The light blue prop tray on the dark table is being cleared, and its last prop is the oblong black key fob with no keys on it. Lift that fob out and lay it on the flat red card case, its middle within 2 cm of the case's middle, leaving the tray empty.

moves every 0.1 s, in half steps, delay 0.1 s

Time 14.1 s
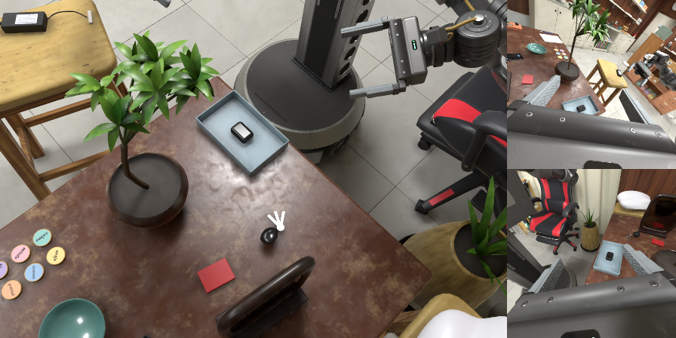C564 R461683450581541458464479409110e408671541 L545659380405530496489478597110e648685399

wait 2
Le487510493
Le479516489
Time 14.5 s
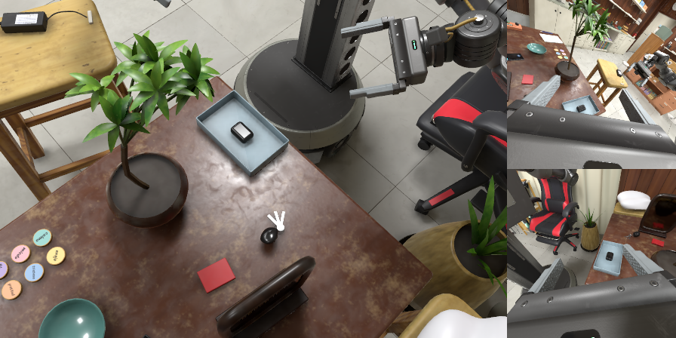C564 R461683449581541458464479409110e408671541 L545659380405530496489478597110e648685399

L498500500500500500482e475518488
L481518493500498496500e489502493
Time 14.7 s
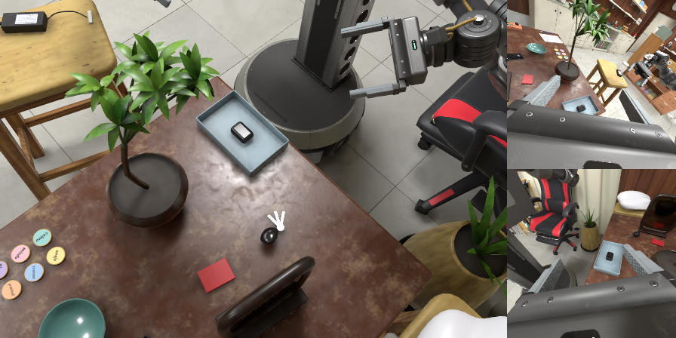C564 R461683450581541458464479409110e408671541 L545659380404529496489478597110e646686398

L459540487502494494500e498490494
L441564484503490486500e501472488
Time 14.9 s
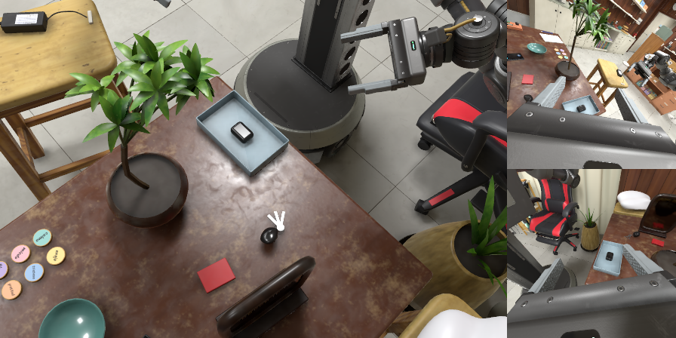C564 R461683449581541458464479409110e408671541 L543660379405530496489478597092e645687397

L431576487503486480500e496454478
L431584493502484478500e476456468
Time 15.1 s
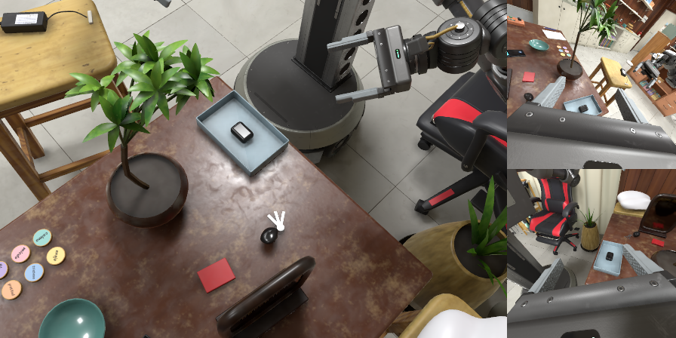C564 R461683449581541458464479409110e408671541 L538666378406534493485477596092e645684396

L436586499502482478500e453482461
L438588506502482478500e427506455
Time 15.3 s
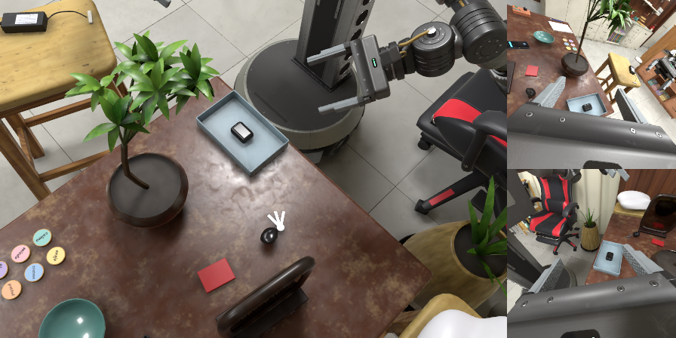C564 R461683449581541458464479409110e408671541 L530674377410542489478478595092e643679392

L439590516504482476500e414508452
L444592524504482476500e407502455
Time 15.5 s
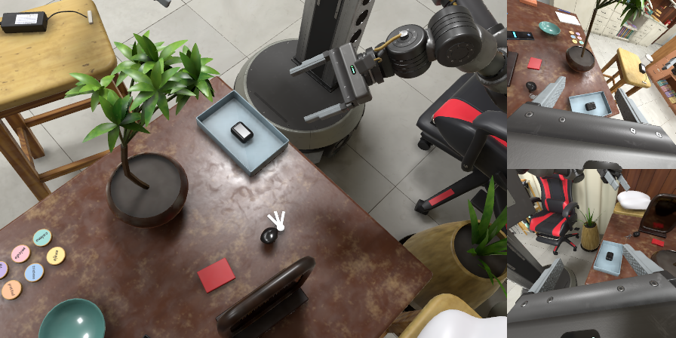C564 R461683450581541458464479409110e408671541 L524683377414549484470479593092e636680388

L448594532502480476500e397498457
L455594539502482474500e389496458
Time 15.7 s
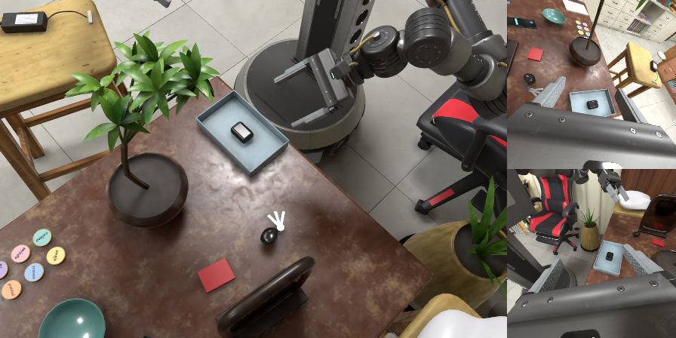C564 R461683449581541458464480409110e408671541 L518693379420556479463480591092e627680383

L459592543502482474500e377488461
L463588545502484476500e377476467
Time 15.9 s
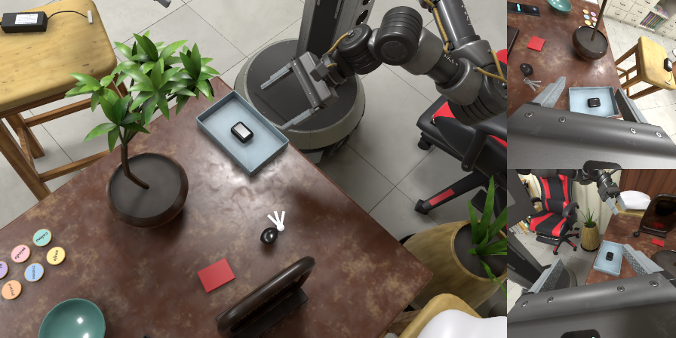C564 R461683449581541458464479409110e408671541 L513702383427563475455483588092e616680379

L469582544502484478500e382454470
L475578544505486480500e382434480
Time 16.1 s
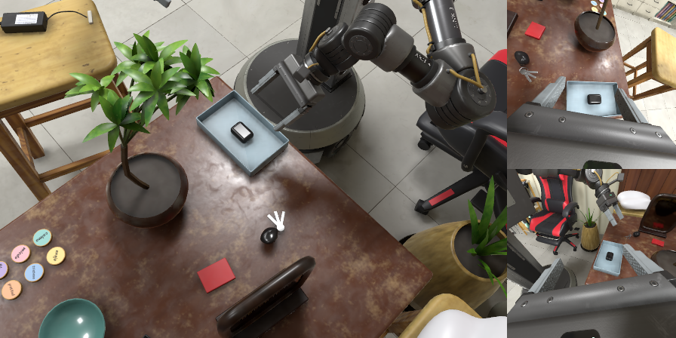C564 R461683449581541458464480409110e408671541 L509711387434569471449486585092e603678376

L479580546504484478500e365426488
L481586547504484476500e348432503
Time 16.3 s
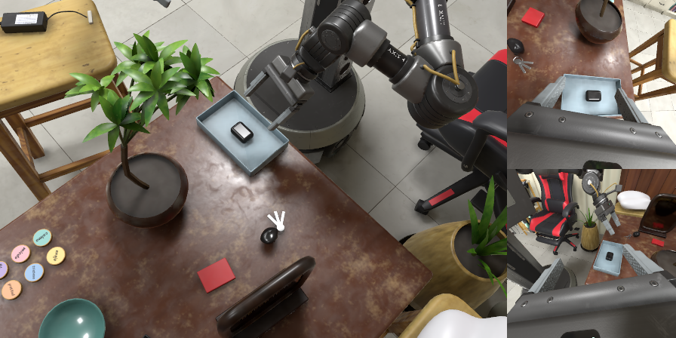C564 R461683449581541458464479409110e408671541 L506719392440573469444489582092e592672373

L483592547502484474500e337446520
L487598541502482476500e348468533
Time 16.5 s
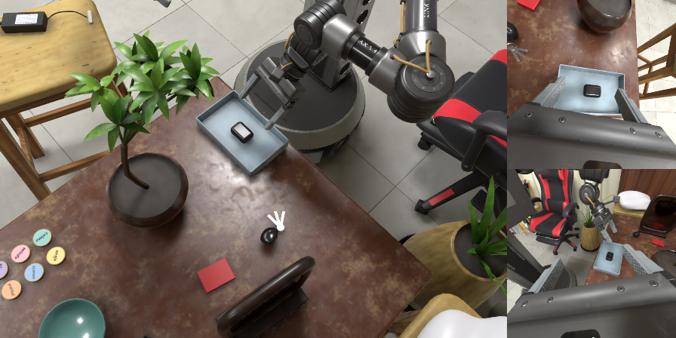C564 R461683449581541458464479409110e408671541 L504727397447578466438492578092e577665373

L488586529503486482500e390484530
L491572517501492488500e430498525
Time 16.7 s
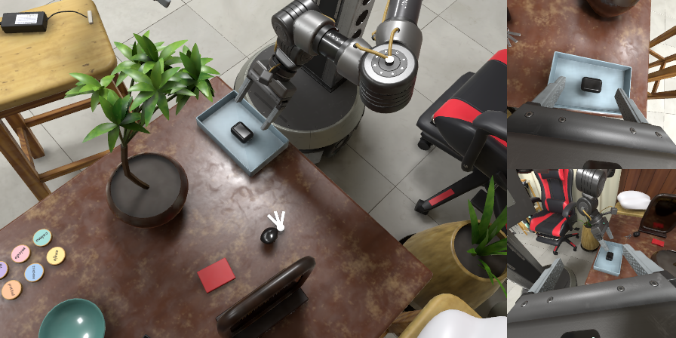C564 R461683450581541458464480409110e408671541 L502737401456582464433497575092e561662376

L496542506e467498512
L500516502e490498503
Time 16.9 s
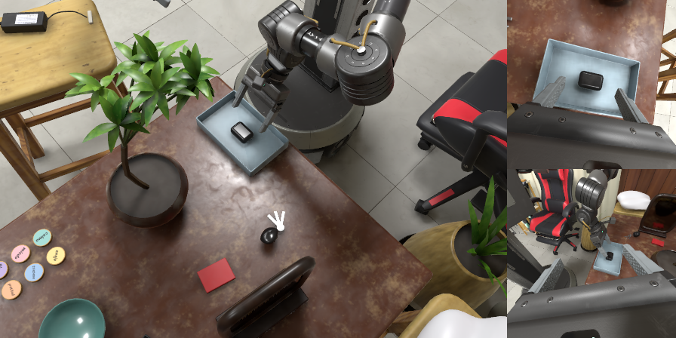C564 R461683450581540458464479409110e408671541 L501745403461584463431500572092e553661379

Le502498498
hold
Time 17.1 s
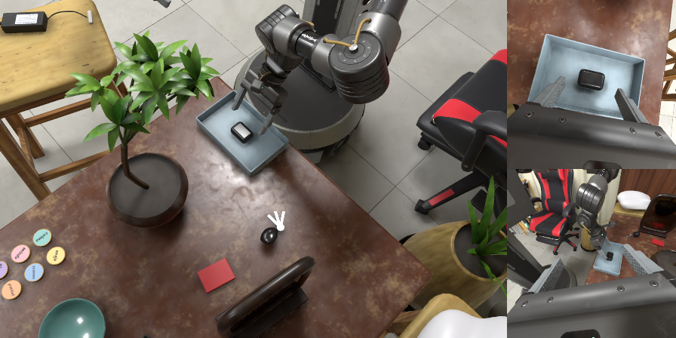C564 R461683449581541458464480409110e408671541 L501747403462584463431500572092e552661380

hold
L493524492e508514495
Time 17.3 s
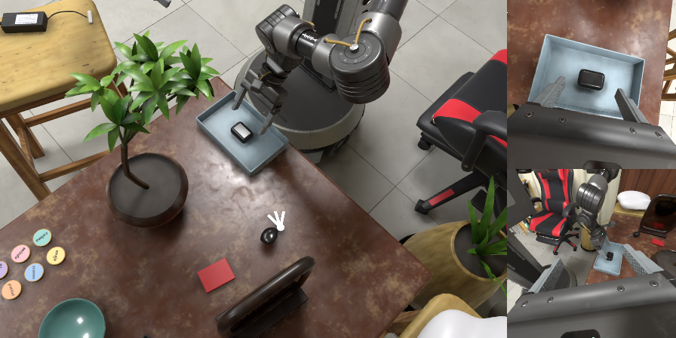C564 R461683449581541458464479409110e408671541 L501747403462585463431500572092e552661380

L485546485502500500500e518530495
L483552481
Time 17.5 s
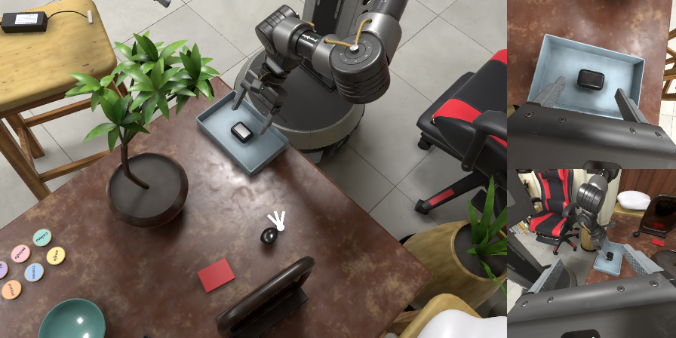C564 R461683450581541458464479409110e408671541 L500748402462585463431500572092e552662379

L485542485
L491524493
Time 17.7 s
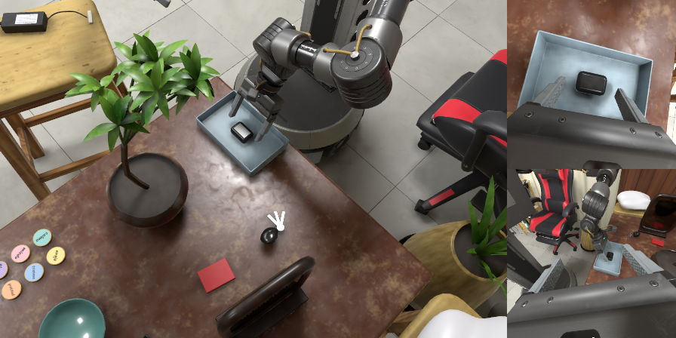C564 R461683449581541458464479409110e408671541 L499754400462585463431500572092e554666379

L496508498500502500500
hold
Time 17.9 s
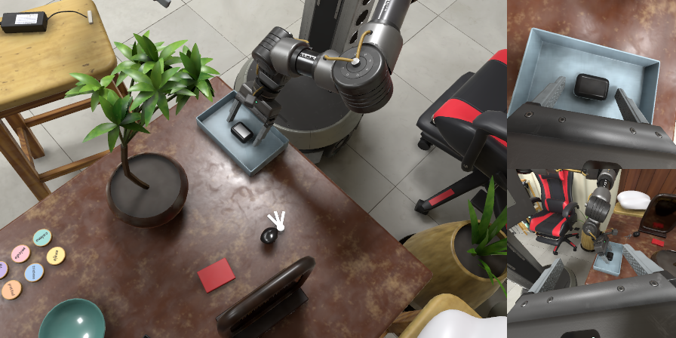C564 R461683449581541458464480409110e408671541 L497757399462585464431500572092e555669379

L500500500500500500460
L502500500500500500460
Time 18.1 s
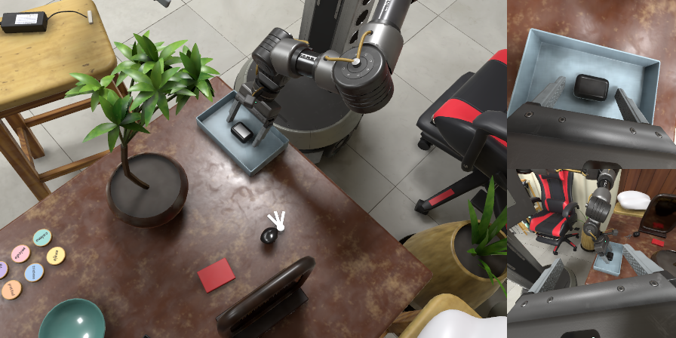C564 R461683450581541458464479409110e408671541 L497757399462585464431500573092e556669379

L500500500500500500460
L500500502500500500460
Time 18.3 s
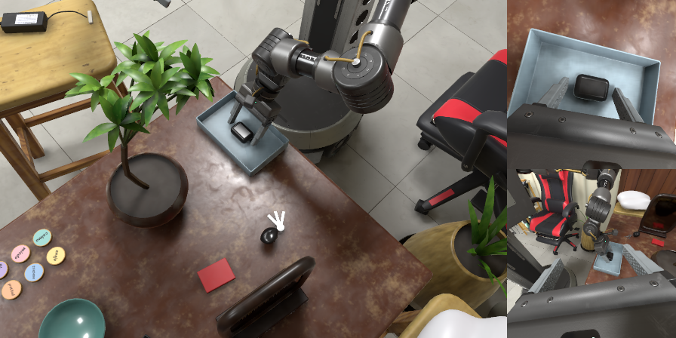C564 R461683449581541458464479409110e408671541 L497757399462585464431500572081e556669379

L500500502500500500460
L500500500500500500490
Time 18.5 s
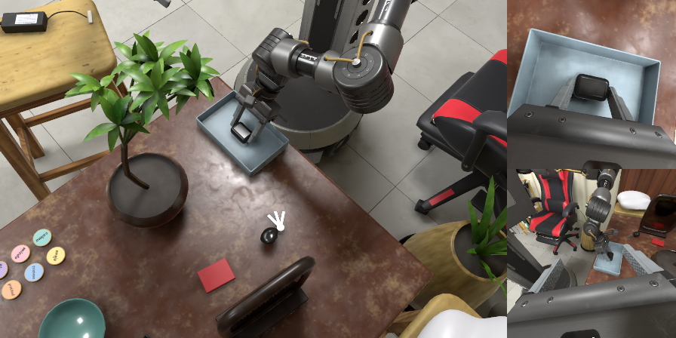C564 R461683449581541458464479409110e408671541 L497757399462585464431500572059e555669379

L500494500500500500490
L500470498500500500490
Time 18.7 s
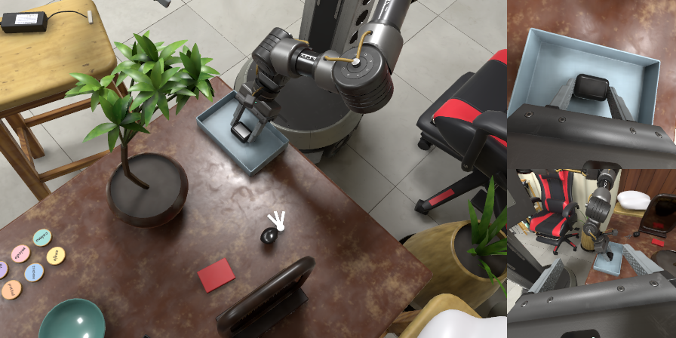C564 R461683449581541458464479409110e408671541 L497757399462585464431500573059e555669379

L500442494
L497428480500500500500
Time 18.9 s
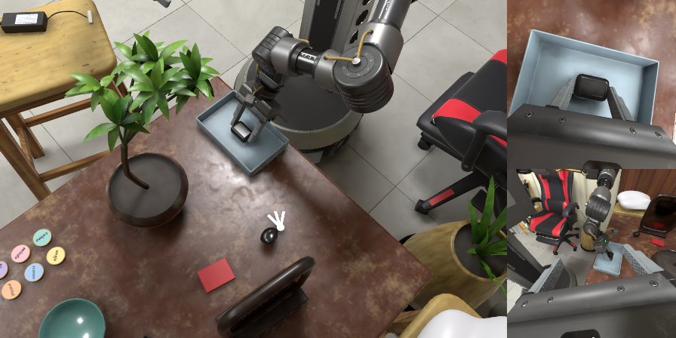C564 R461683449581541458464480409110e408671541 L497755399462585464431500573059e555667379

L496432472
L496456478
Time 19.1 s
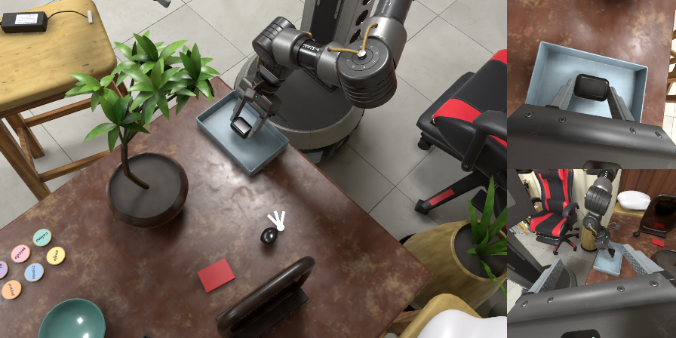C564 R461683450581540458464479409110e408671541 L497748398462585464431500573059e556662378

L499482490
hold
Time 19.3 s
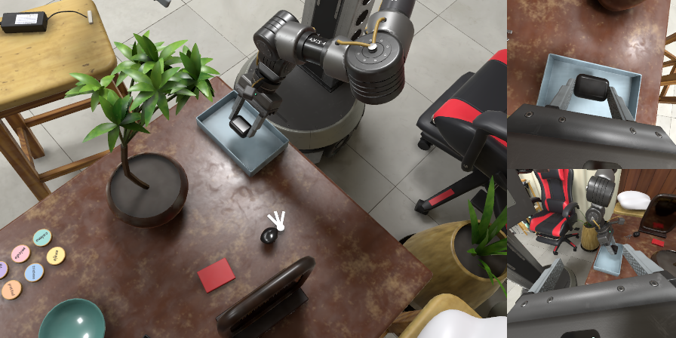C564 R461683449581541458464479409110e408671541 L497742395462585464431500573059e558657377

hold
hold
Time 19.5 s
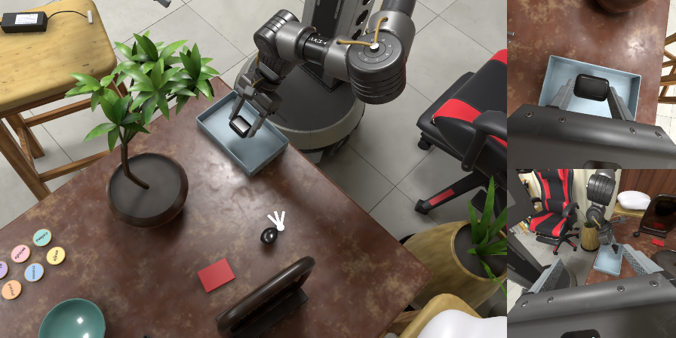C564 R461683449581541458464480409110e408671541 L497742395462585464431500573059e558657377

L496500466500498500500
L491500432e547498487
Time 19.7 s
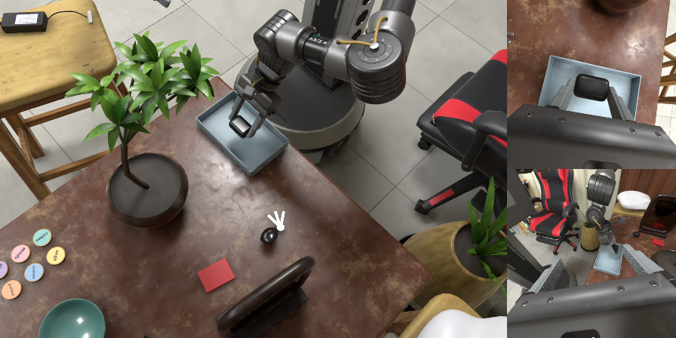C564 R461683450581541458464479409110e408671541 L497742395462585464431500573059e558657377

L487498403500496502500
L486498393500494502500
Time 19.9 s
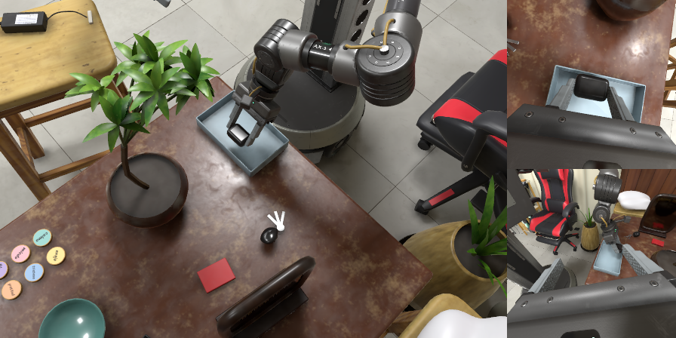C564 R461683450581541458464479409110e408671541 L495742386463585464430500572059e563657376

L486496387500492502500
L484496387500492500500
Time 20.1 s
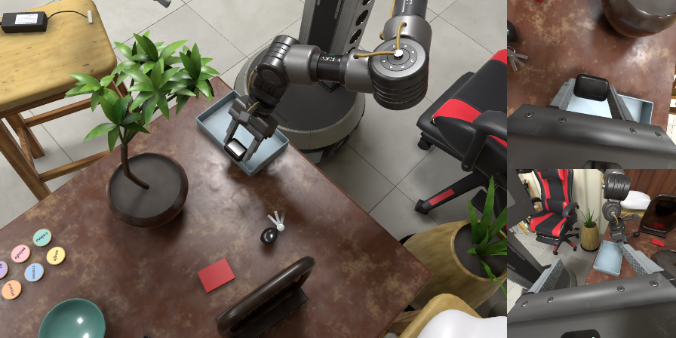C564 R461683449581541458464479409110e408671541 L494742378463585463429500570059e568657374

L484496385500492500500
L484498385498494500500e504500498
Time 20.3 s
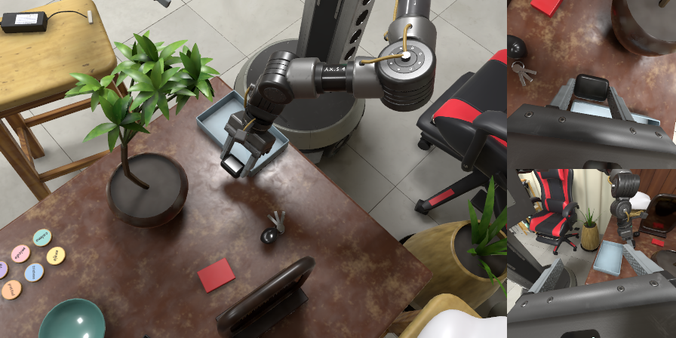C564 R461683449581541458464479409110e408671541 L492742364464585462427500568059e571658374

Re500498500 L486498385498494502500e494498500
L486498385498492502500
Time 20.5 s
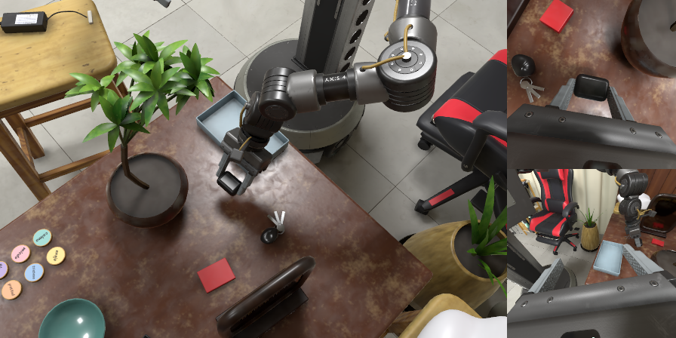C564 R461683449581541458464479409110e408671541 L491742352465585461425500566059e572658373

L484496385500492500500
L484498387500492500500
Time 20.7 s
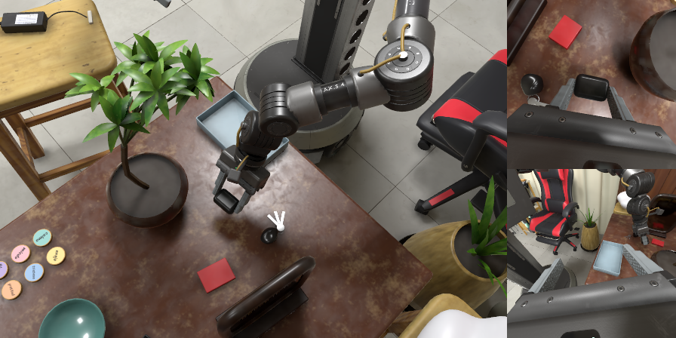C564 R461683449581541458464479409110e408671541 L489742340466585460423500564059e570658374

L484498385498492500500
L486500391498492500500
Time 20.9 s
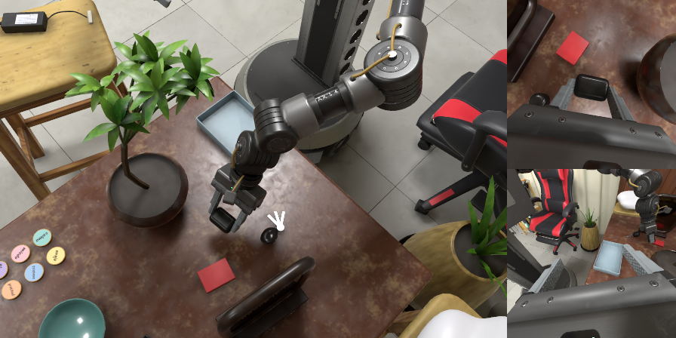C564 R461683449581541458464479409110e408671541 L488742329467585460422499562059e566659375

L487502409
L489506427498496500500
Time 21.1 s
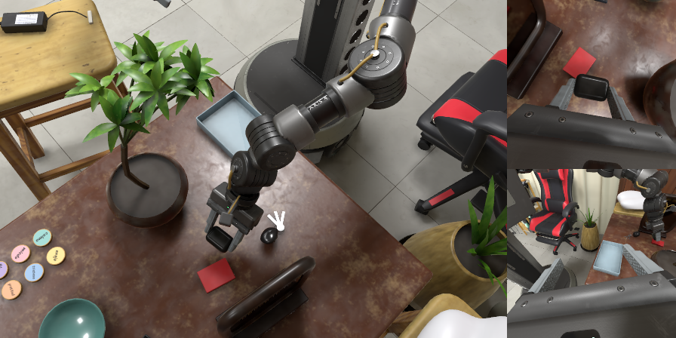C564 R461683449581541458464479409110e408671541 L486742318468585459420499560059e560661377

L489508437498496500500e415528542
L492512448e407542551
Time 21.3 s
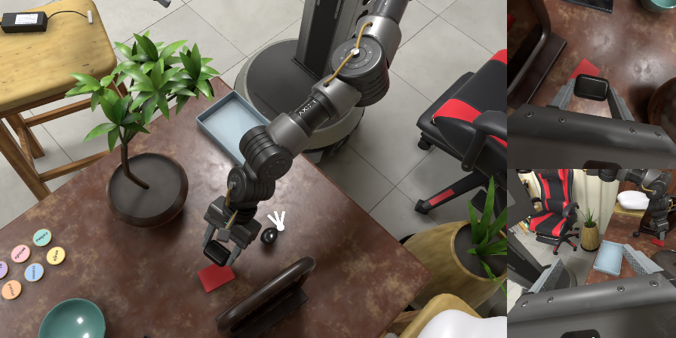C564 R461683449581541458464479409110e408671541 L486743311468585458420499560059e553663379

L493514460e423556552
L494518476e449564544
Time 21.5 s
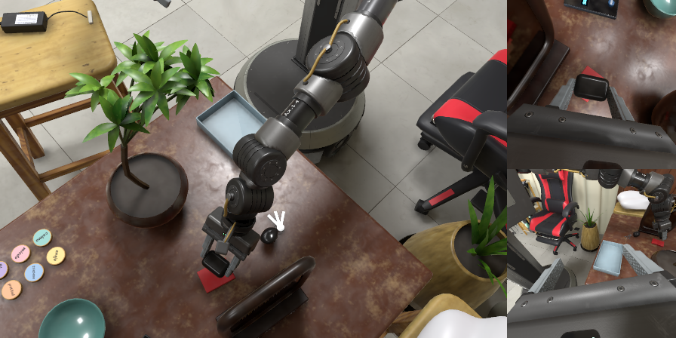C564 R461683449581541458464479409110e408671541 L485744306469585458419499559059e543667384

L493512488e476544526
Le493520511
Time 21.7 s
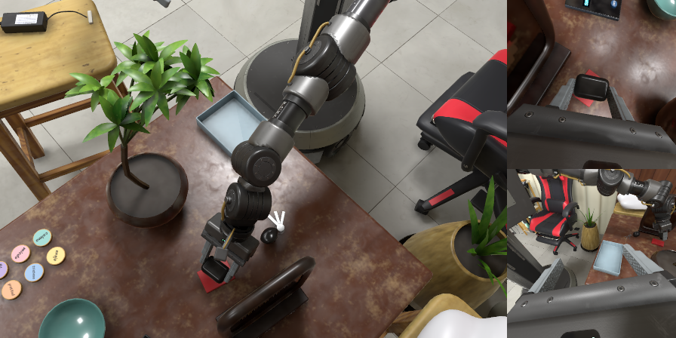C564 R461683449581541458464480409110e408671541 L485746304469585458419500559059e538674389

hold
hold
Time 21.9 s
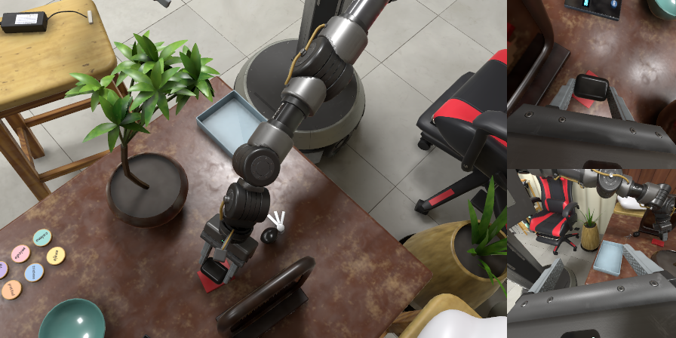C564 R461683449581541458464480409110e408671541 L484746303469585458419500559059e537676390

hold
R500504500 L500504502
R500516500e500518500 L500516502e498516500
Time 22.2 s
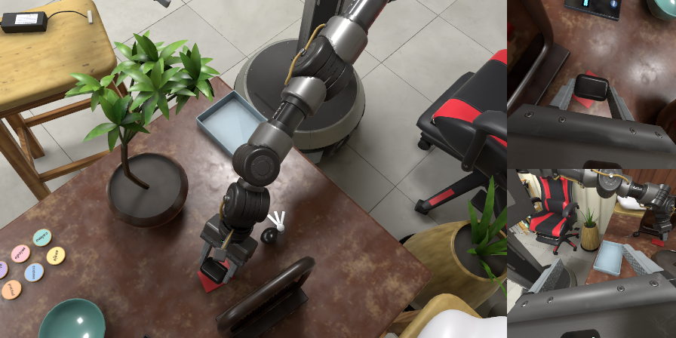C564 R461683449581541458464479409110e408671541 L484746303469585458419500559059e537676390

R500532500e500536500 L500532500e500534500
R500544500e500546500 L500544498e500546500
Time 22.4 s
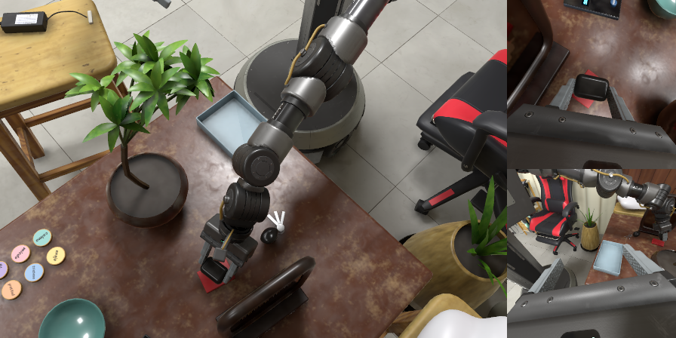C564 R461685449581541458464479409110e408672541 L484747304469585458419500559059e537677390

R500542500e500544500 L500540498e500542500
R502532502e500534500 L500532500e500532500
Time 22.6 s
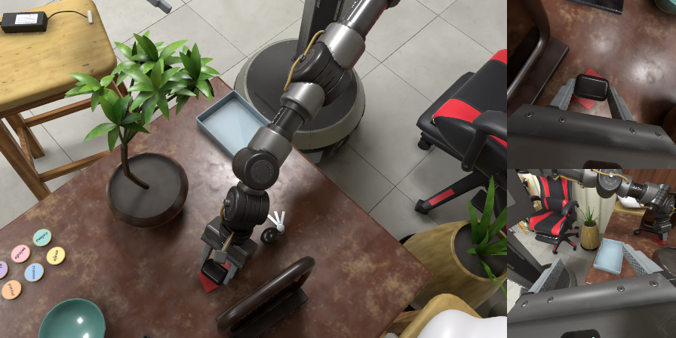C564 R461689449581541458463480409110e408677541 L484752304469585458419500559059e537682390

Le500516500
R500502500
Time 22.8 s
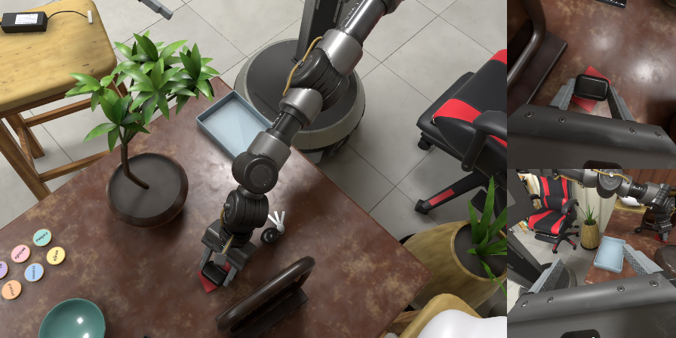C564 R461693450581541458464480409110e408681541 L484755303469585457419500559059e537685390

hold
hold
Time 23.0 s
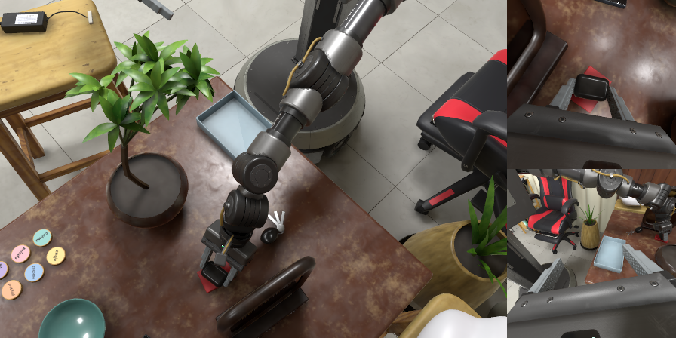C564 R461693450581541458464479409110e408681541 L484755303469585457419500559059e537686390

hold
L500504502500500500517
hold
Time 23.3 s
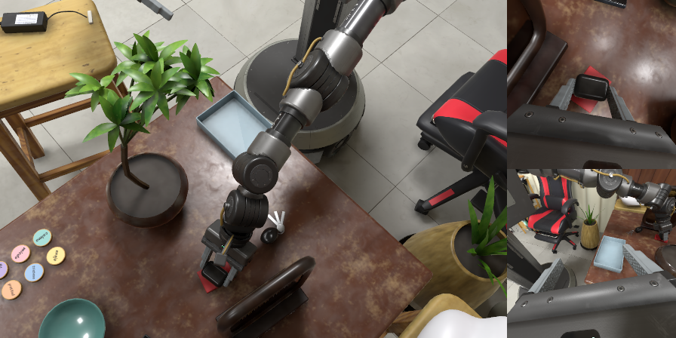C564 R461693450581541458464479409110e408681541 L484755303469585457419500559059e537686390

hold
L502502500
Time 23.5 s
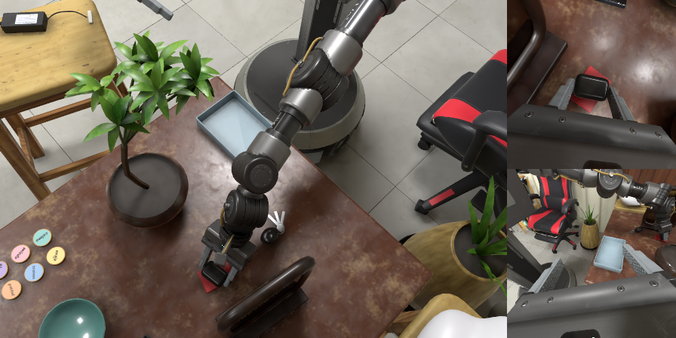C564 R461693450581541458464479409110e408681541 L484755304469585457419500559061e537686390

L502494500
L504476502
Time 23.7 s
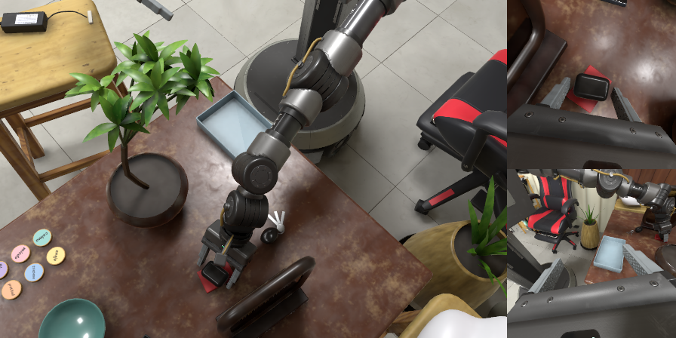C564 R461693449581541458464480409110e408681541 L484756304469585457419500559076e537686390

L506458506e517448479
L509444513502500500534
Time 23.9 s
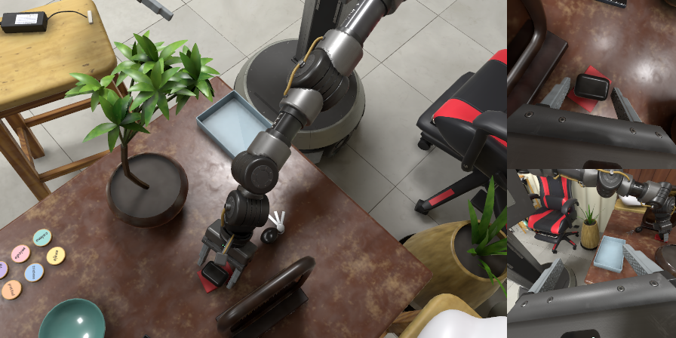C564 R461693449581541458464480409110e408681541 L484755304469585457419500559076e537684390

L516432523
L520418529
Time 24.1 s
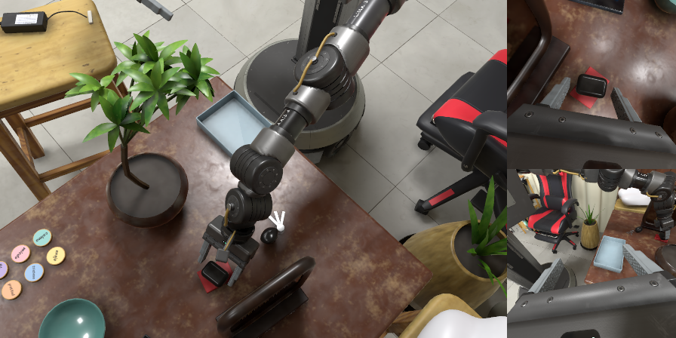C564 R461693450581540458464480409110e408681541 L485749305469585457419500559076e541677386

L525416534
L525424538500500500500e580452470
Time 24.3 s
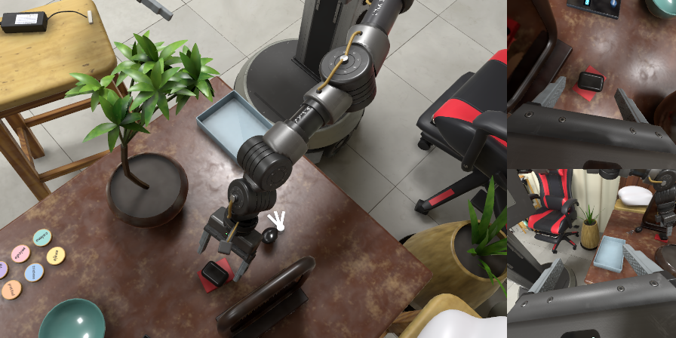C564 R461693449581541458464480409110e408681541 L487741307469585457419500559098e551669380

L520450529e555474482
L511478513e528488494
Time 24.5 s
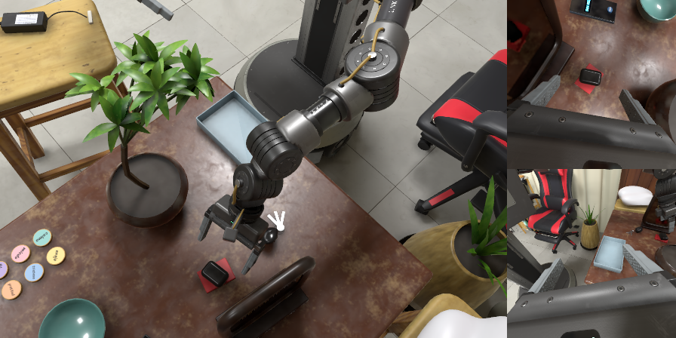C564 R461693450581541458464479409110e408681541 L490733311469585457419500559110e560663376

hold
hold
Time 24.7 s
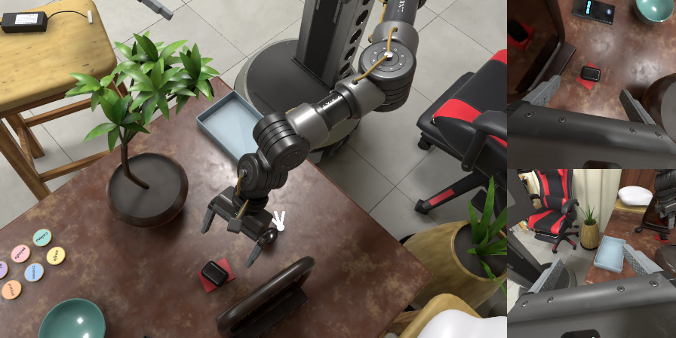C564 R461693450581541458464479409110e408681541 L491730313469585457419500559110e563661375

hold
hold
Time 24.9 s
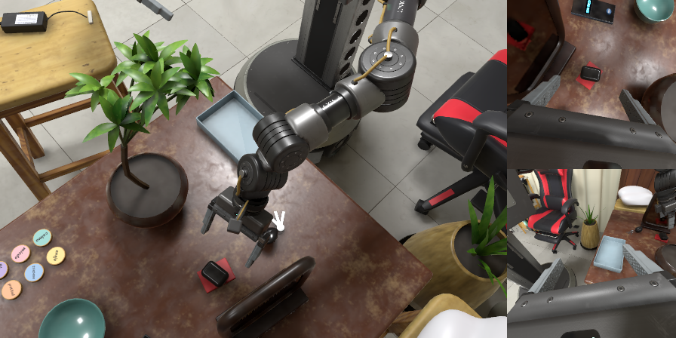C564 R461693449581541458464480409110e408682541 L491730313469585457419500559110e563661376

hold
hold
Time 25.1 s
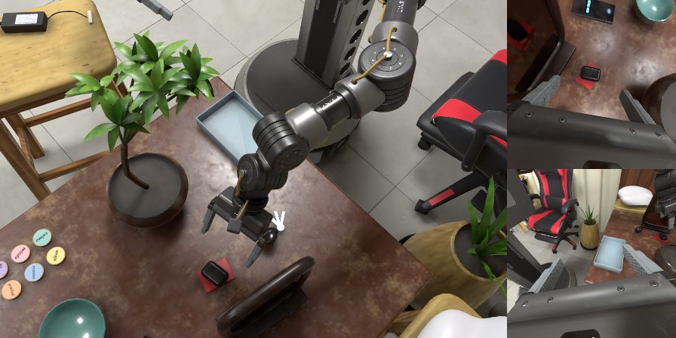C564 R461693450581541458464479409110e408681540 L491730313469585457419500559110e563661376

hold
hold
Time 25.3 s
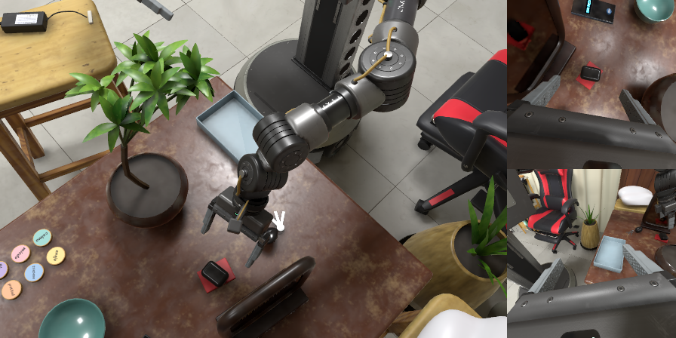C564 R461693449581541458464479409110e408681540 L491730313469585457419500559110e563661376

hold
hold
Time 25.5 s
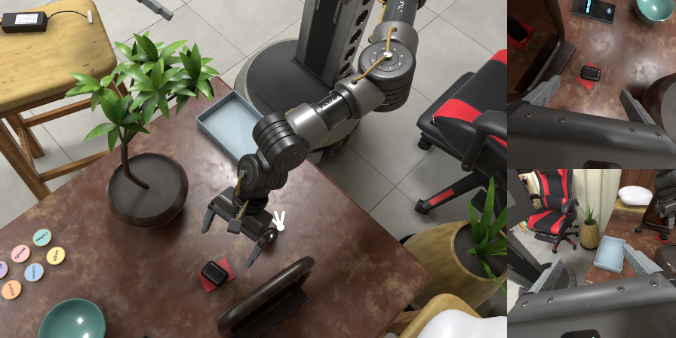C564 R461693449581541458464479409110e408681540 L491730313469585457419500559110e563661376

hold
hold
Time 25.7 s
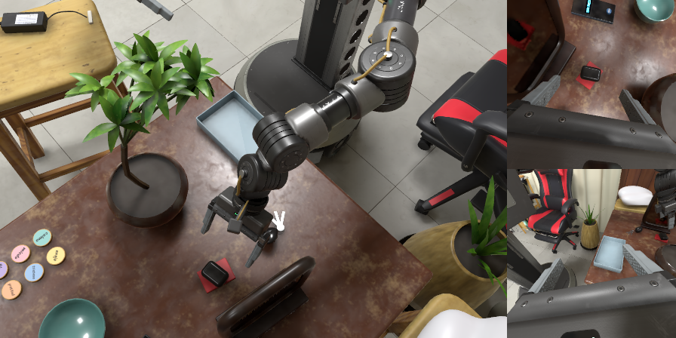C564 R461693449581541458464479409110e408681540 L491730313469585457419500559110e563661376

hold
hold
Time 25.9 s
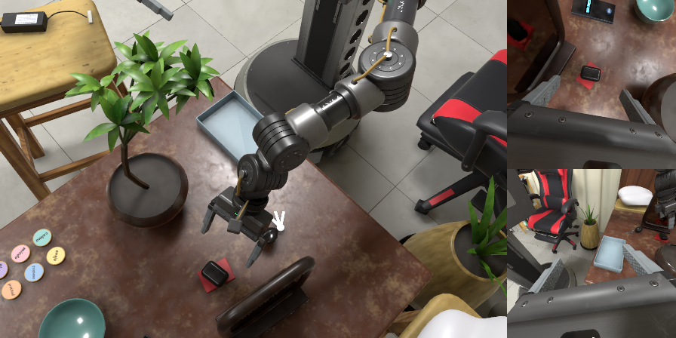C564 R461693449581541458464479409110e408681540 L491730313469585457419500559110e563661376

done
